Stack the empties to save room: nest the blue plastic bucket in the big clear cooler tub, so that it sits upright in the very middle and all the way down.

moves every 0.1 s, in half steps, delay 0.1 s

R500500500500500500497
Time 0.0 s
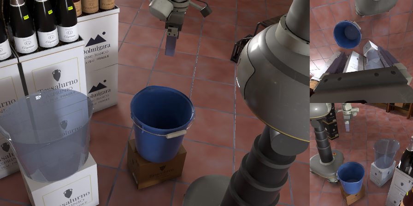C542 R526643473500600500482500402094e536501462

R505504511500502500500
R511510528500508500492
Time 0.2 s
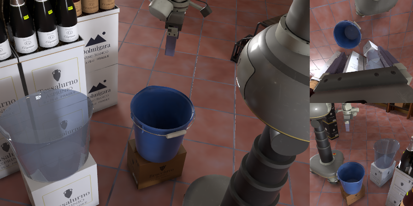C542 R526643474500600500482500402094e536501462

R522518555498514501500
R531524580498520501494
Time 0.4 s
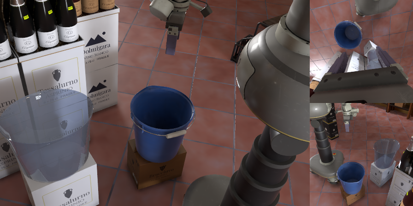C542 R527645477500600500479500402086e538503465

R538530599497524502500
R542534609497526502495
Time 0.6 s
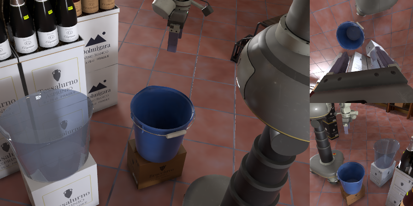C542 R530647485500600499472499404080e543506470

R543536613497528502500
R544536615497528502494
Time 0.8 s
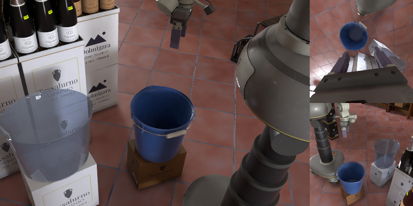C542 R534650494499600498465497407075e548510476

R544536615497528502500
R544536615498528501494
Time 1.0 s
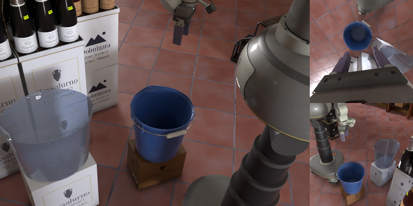C542 R537653504498600496457496410069e553515481

R544536615498528501500
R543536613498528501500
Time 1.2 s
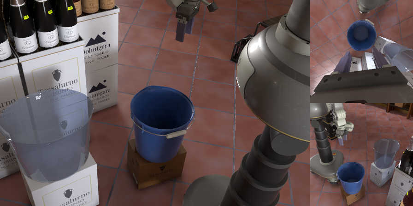C542 R541656514498600496450495414063e558521485

R542538609499524503500
R539542601499520503500
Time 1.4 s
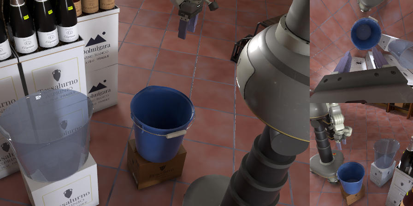C542 R545660523497600495443494418063e562527488

R532542582
R523536561501508502497
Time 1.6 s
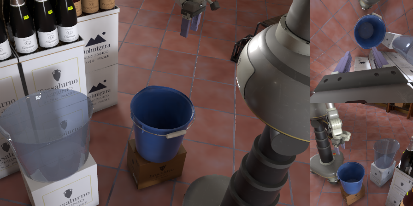C542 R548663531496600494440493421063e565534490

R513526539
hold
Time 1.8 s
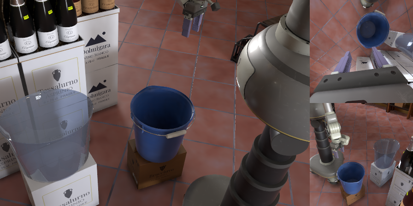C542 R549666535496600495438493421063e567539490

hold
hold
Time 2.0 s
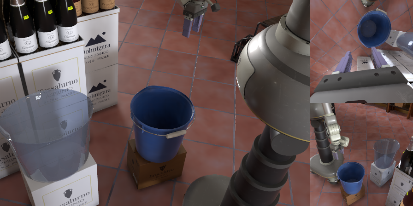C542 R550667536496600495438494422060e567540491

hold
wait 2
R500500500
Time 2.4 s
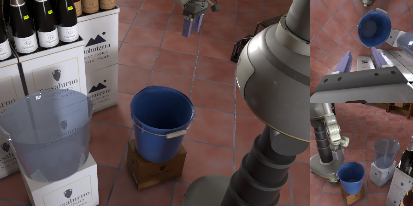C542 R550667535496600495438494421060e567540491

R500504500
R500514500e494516499
R500524500e497526499
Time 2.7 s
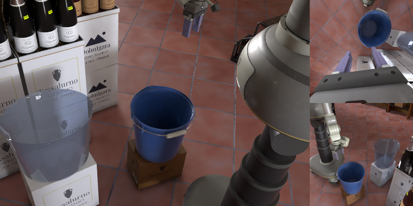C542 R549667536496600495438494421060e567541491

R500536500e496538498
R500546500e499546498
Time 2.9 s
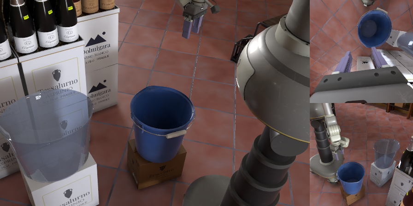C542 R549669536496600495438494421060e567543490

R502556499e499556498
R502564499e500566500
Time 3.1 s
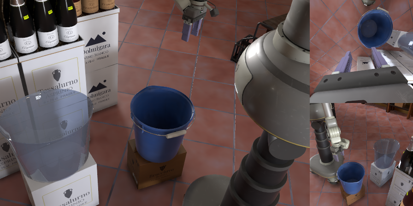C542 R549673536496600495438494421060e567548490

R500574500e500574500
R500568500e498570501
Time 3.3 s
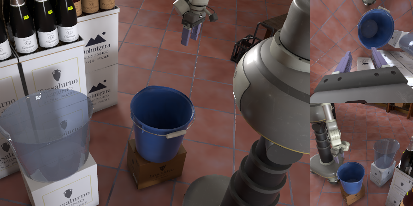C542 R550679536496600495438494421060e567554490

R499566498e500566500
R500554500e500554500
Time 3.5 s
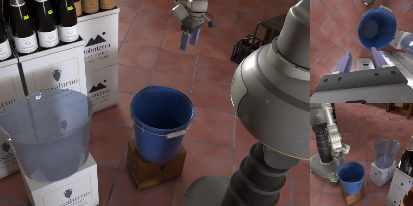C542 R550685536496600495438494421060e567560490

R500554500e500554500
R500554500e501556502
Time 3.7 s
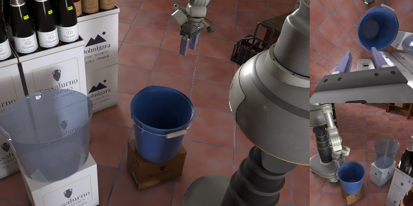C542 R549690535496600495438494421060e567564490

R500556500e501558502
R500558500e500558500
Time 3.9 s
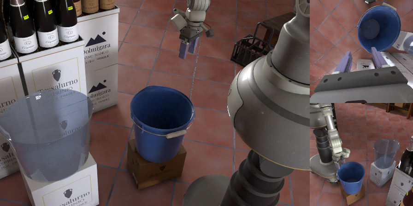C542 R549695535496600495438494421060e567569490

R500558500e498560501
R500558500e498560501
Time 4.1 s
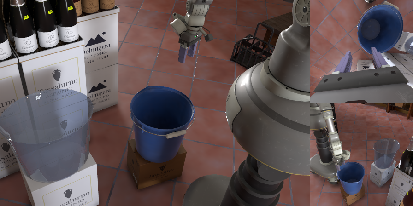C542 R550700536496600495438494421060e567574490

R500558500e497558499
R500560500e501562502
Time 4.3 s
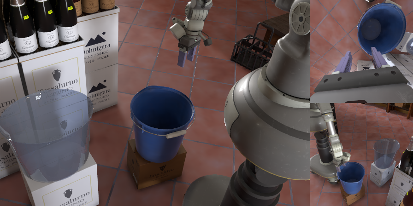C542 R549704536496600495438494421060e566579490

R500560500e500560500
R500560500e500560500
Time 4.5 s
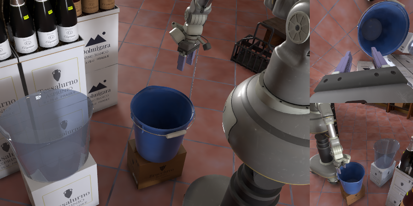C542 R549710536496600495438494421060e567584490

R500560500e500560500
R500558500e500558500
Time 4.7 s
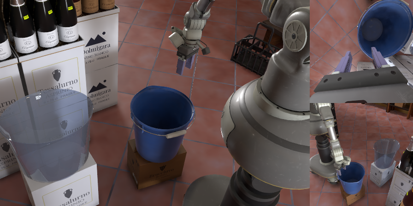C542 R550715536496600495438494421060e567589490

R500558500e500558500
R502558499e500558500
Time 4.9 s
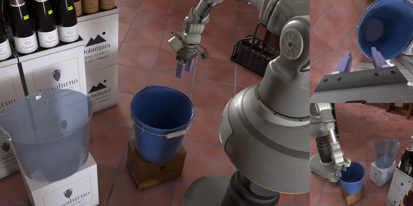C542 R549720536496600495438494421060e567594490

R502556499e500556500
R499552498e501554502
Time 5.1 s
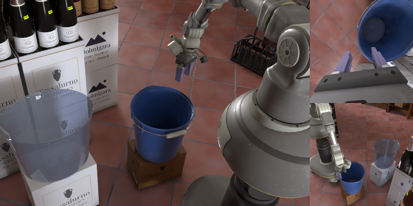C542 R550725536496600495438494421060e567599490

R500546500e501548502
R500538500e501540502
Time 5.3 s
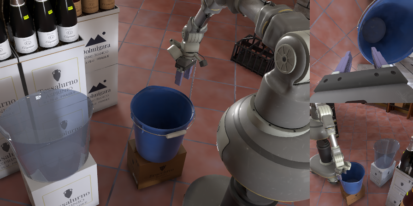C542 R549729535496600495438494421060e567603490

R500528500e498530501
R500516500e498520501
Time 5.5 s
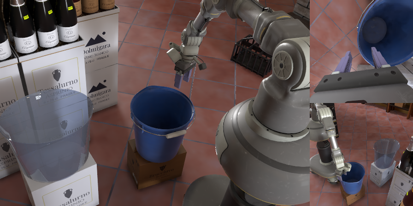C542 R550732536496600495438494421060e567606490

Re497510499
hold
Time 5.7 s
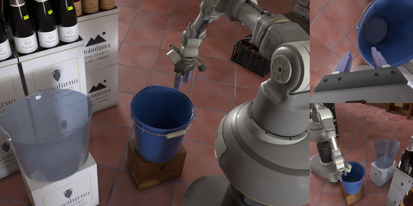C542 R549733536496600495438494421060e567607490

hold
hold
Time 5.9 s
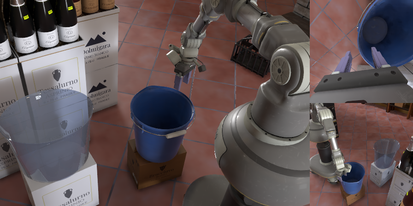C542 R550733536496600495438494421060e566607490

hold
R502524499
R502548499
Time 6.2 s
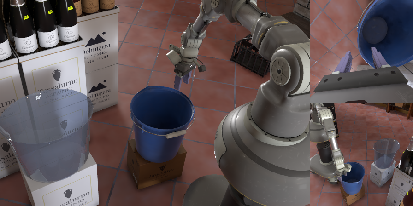C542 R549734536496600495438494421060e566607490

R502576499
R501588502500502500500
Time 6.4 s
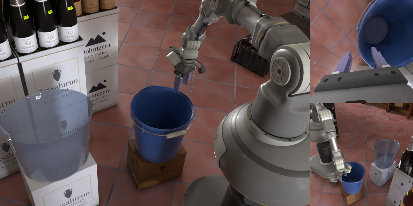C542 R550738536496600495438494421060e567613490

R501594502
R501590502
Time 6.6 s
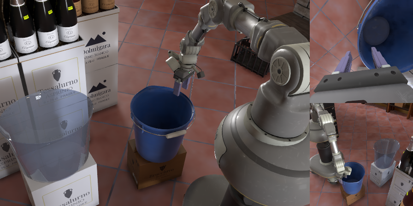C542 R550746536496600495438493422060e567622489

R500578500
R500562500
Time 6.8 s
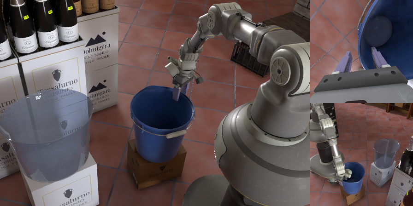C542 R550753536496600494438493422060e567631488

R500540500
hold
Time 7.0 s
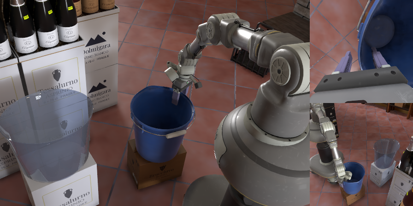C542 R550758536496600494438493422060e568636486

R500506500
R500500500502500499460
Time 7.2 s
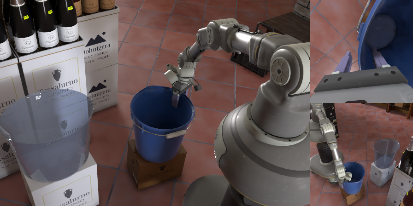C542 R550760536496600495438493422060e568637486

R500500500500500500460
R500500500500500500460
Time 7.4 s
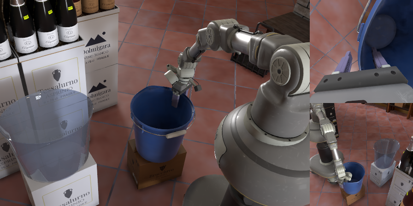C542 R550760536496600495438494422060e568637486

hold
R500498500500500500460
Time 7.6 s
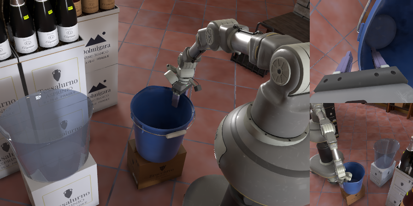C542 R550760536496600495438494422035e568637486

R500498500500500500476
hold
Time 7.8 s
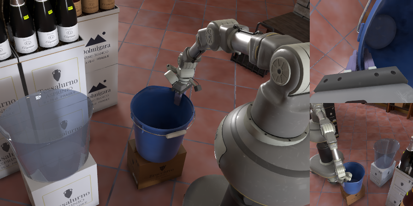C542 R550760536496600495438494422020e568637486

hold
hold
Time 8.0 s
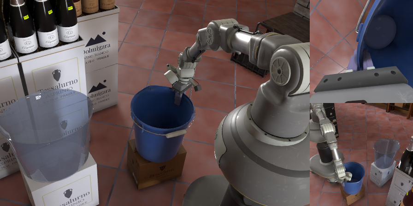C542 R550760536496600495438494422015e568637486

hold
hold
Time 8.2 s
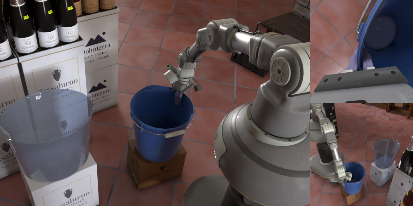C542 R550760536497600495438494422015e568637486

hold
R500482500
R499464498
R499438498
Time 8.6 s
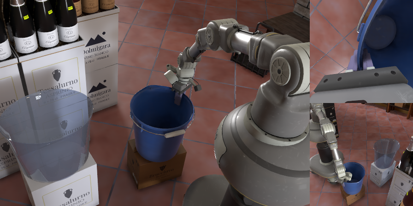C542 R550759536497600496438495422015e567634487

R498424497
R499426498
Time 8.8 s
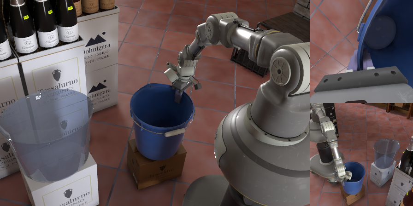C542 R550754536497600497438496422015e566626488

R499440498
R501462497
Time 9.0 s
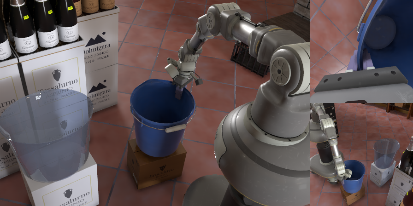C542 R550748536497600497438495422015e566620489

hold
hold
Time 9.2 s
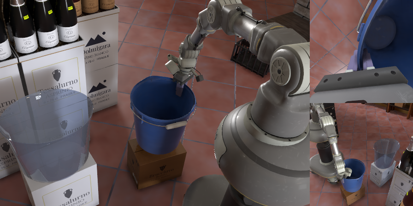C542 R550745536497600496438495422015e566618490

hold
hold
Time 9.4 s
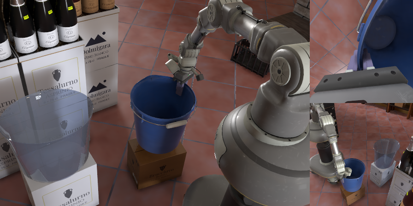C542 R550745536497600496438495422015e566618490

R493474493495500503500
R485450488495502503500
R474414481495504503500
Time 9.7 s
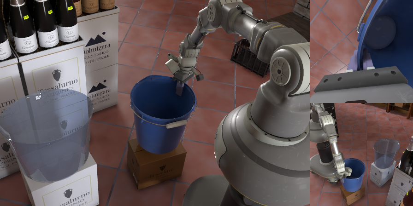C542 R549743535497600496438495422015e565615490

R466392477495508503500
R461374470495508503500
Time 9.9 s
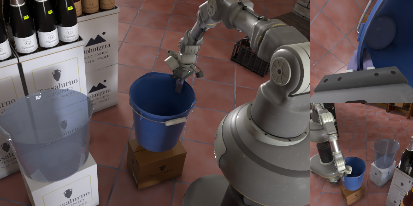C542 R547736534496600496437494423015e564606489

R460368469495508503500
R459364467497508502500
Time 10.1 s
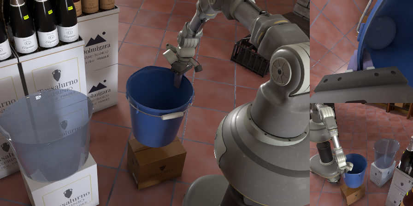C542 R544726532496600496435494425015e562595488

R458364468496508501500
R458364468496508501500
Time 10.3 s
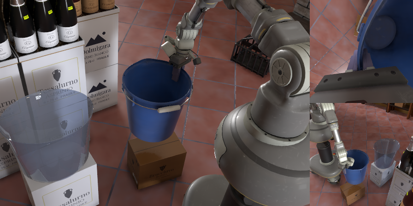C542 R541715529495600496433494426015e560585485

R458366468496508501500
R459366470497508502500
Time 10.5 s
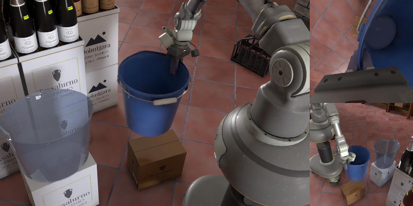C542 R537704527496600495431494428015e558576481

R459364470497508502500
R458366468497508502500
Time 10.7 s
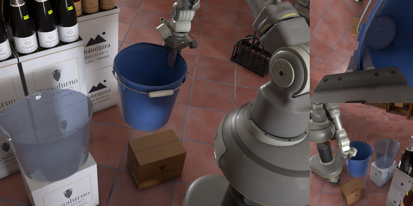C542 R534693524495600495429493429015e557567476

R454368466497508502500
R443374461497508502500
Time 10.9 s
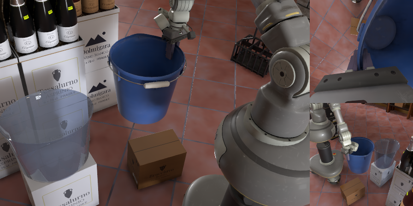C542 R530682522495600495428493431015e556559471

R434380454497508502500
R422390450497508502500
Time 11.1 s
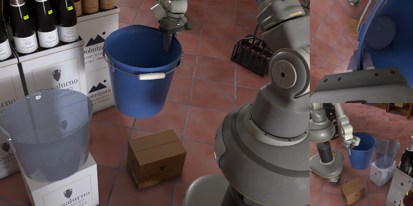C542 R525672519495600495426493433015e555553465

R413402444497508502500
R403418439498508504500
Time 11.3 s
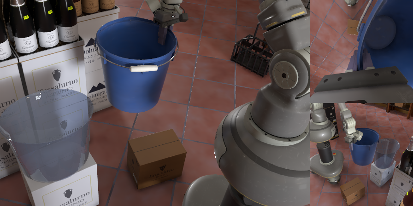C542 R519663514495600495425493435015e553549460

R392434434498508504500
R386452431498508504500
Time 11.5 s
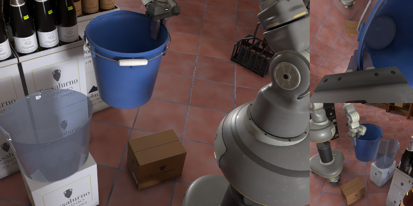C542 R511657510495600495423493437015e550546455

R383466431497508502500
R381480427497508502500
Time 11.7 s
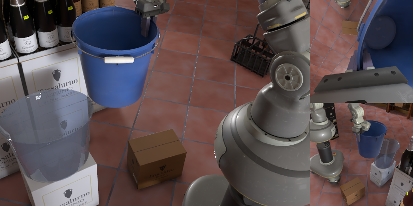C542 R501653504495600496421493439015e546546451

R379488428498508504500
R376494428496506505500
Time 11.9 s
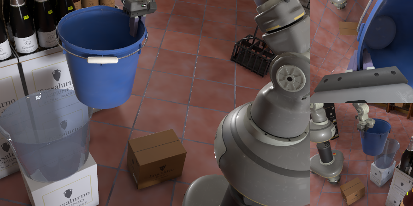C542 R491652498495600496419494441015e541548447

R376496428496506505500
R378500429496506505500
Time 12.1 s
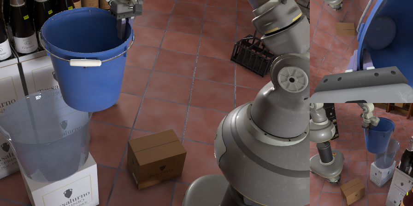C542 R481651492495600496418493443015e536550445

R379504431
R386514436498504504500
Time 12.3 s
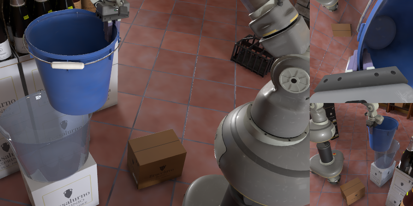C542 R471652487495600496417493445015e531554442

R397522441
R417524454
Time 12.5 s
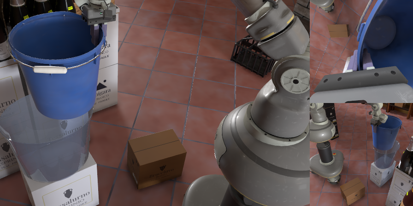C542 R461653481495600496416493446015e526559440

R438522467
R465512482497500507500
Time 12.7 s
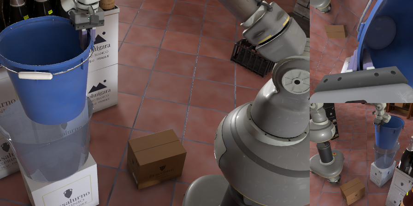C542 R454655477495600496416494447015e522564438

hold
hold
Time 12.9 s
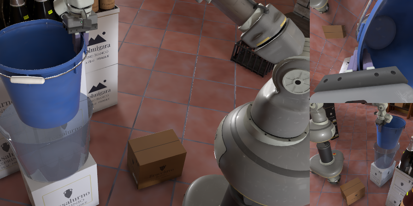C542 R451657476494600496416493447015e521565438

hold
hold
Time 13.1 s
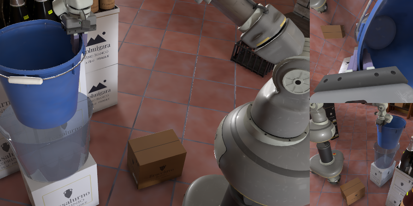C542 R451657476494600496416492447015e521565438

R499520498
R499544498499500503500
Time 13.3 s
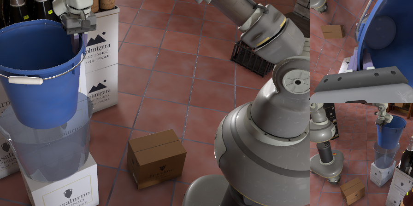C542 R451657476494600496416492447015e521565438

R499576498
R499594498
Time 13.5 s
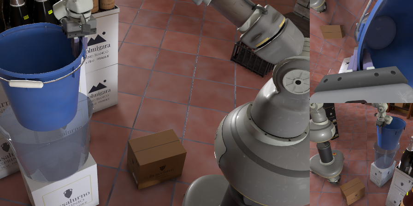C542 R451663476494600496416493447015e520568439

R499606498
R500610500
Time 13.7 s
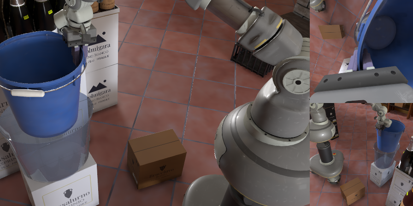C542 R451672476494600497416493447015e518573440

R501610497
R502608499
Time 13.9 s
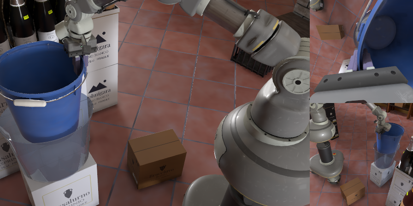C542 R451682476494600497416493447015e516579441

R501600497
R499588498
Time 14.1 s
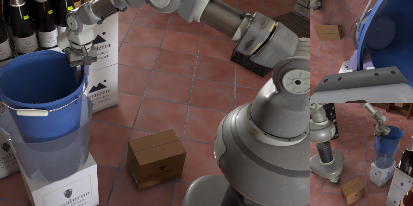C542 R451691476494600497416493447015e514585442

R499570498498500501500
R500552500
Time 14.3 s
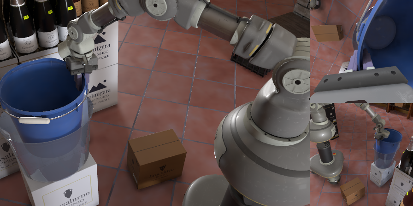C542 R451698476494600496416493447015e513590442

R500538500
R500530500499500503500
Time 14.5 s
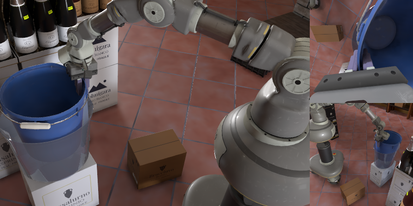C542 R451702476495600497416494446015e513594442

R500518500
R501510502
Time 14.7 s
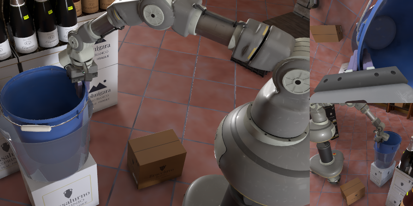C542 R451703476494600496416493446015e513595443

hold
hold
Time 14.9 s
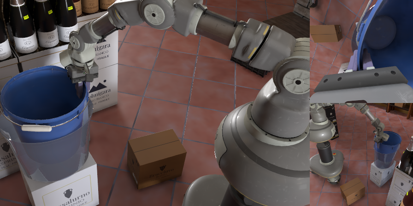C542 R451704476493600496416492446015e513595443

R500508500504500495531
hold
hold
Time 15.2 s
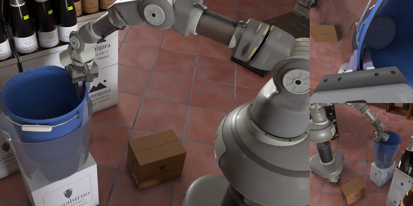C542 R451704476494600496416493446015e513595443

hold
hold
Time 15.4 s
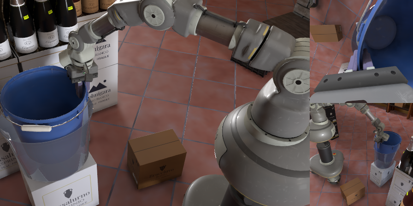C542 R451704476494600496416493446016e513596443

hold
hold
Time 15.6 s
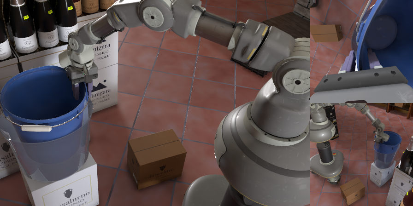C542 R451705476495600497416494446046e512596442

hold
R502494499500502500503
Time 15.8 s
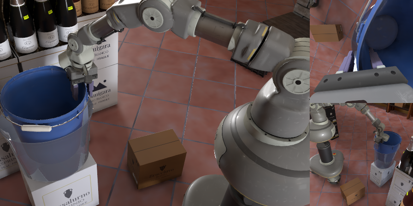C542 R451705476495600498416495446046e512596442

R503476501
R503450501500500500505
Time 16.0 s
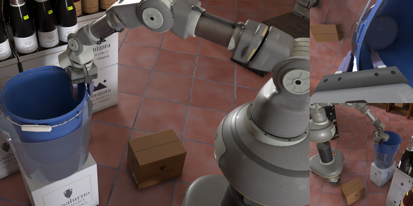C542 R451704476495600498416495446049e512595442

R504418502
R506390501500500500512
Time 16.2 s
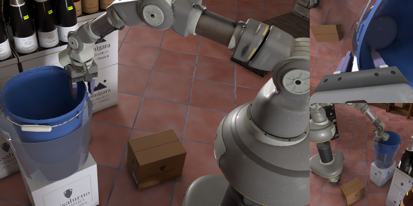C542 R451700476495600498416495446054e513590442

R518376498
R532374491499500498520
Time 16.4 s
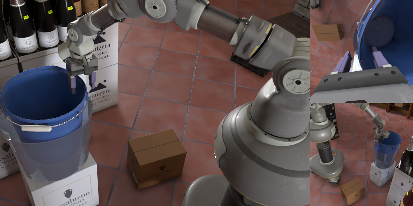C542 R452691476495600498416495446066e515582441

R552386481
R565402472499500498508
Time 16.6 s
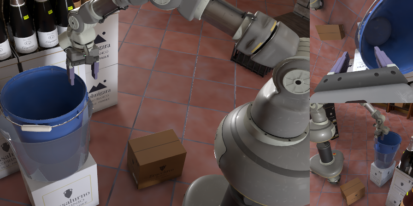C542 R454681475495600498416494447086e518572439

R564424473
R551446479
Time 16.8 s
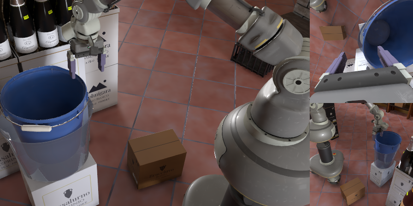C542 R460673473495600498416494447094e522563437

R532468486
hold
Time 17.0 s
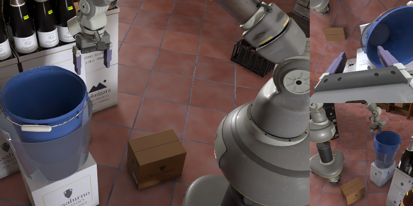C542 R464668471495600498416494447094e524559436

hold
hold
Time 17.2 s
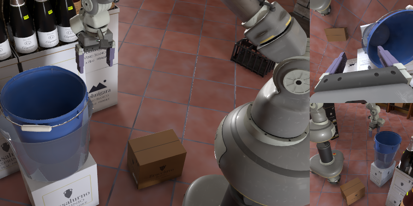C542 R465667471495600497416494447094e525558435

hold
hold
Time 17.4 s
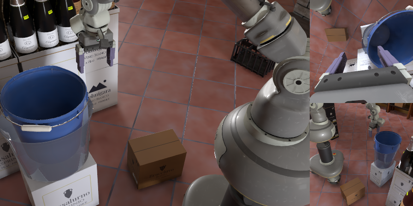C542 R465667470495600497416495447094e525558435

hold
hold
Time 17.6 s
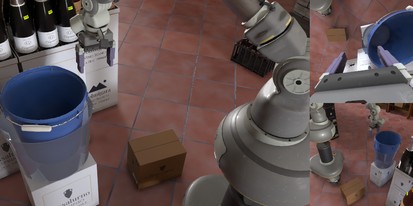C542 R465667470495600497416495447094e525558435

hold
hold
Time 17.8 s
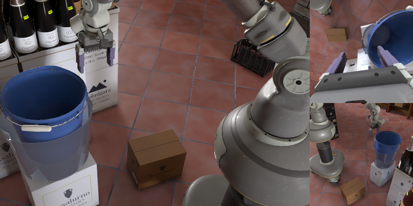C542 R465667471495600497416495447094e525558435

hold
hold
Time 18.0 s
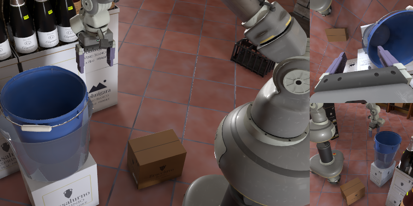C542 R465667471495600497416495447094e524558435

done
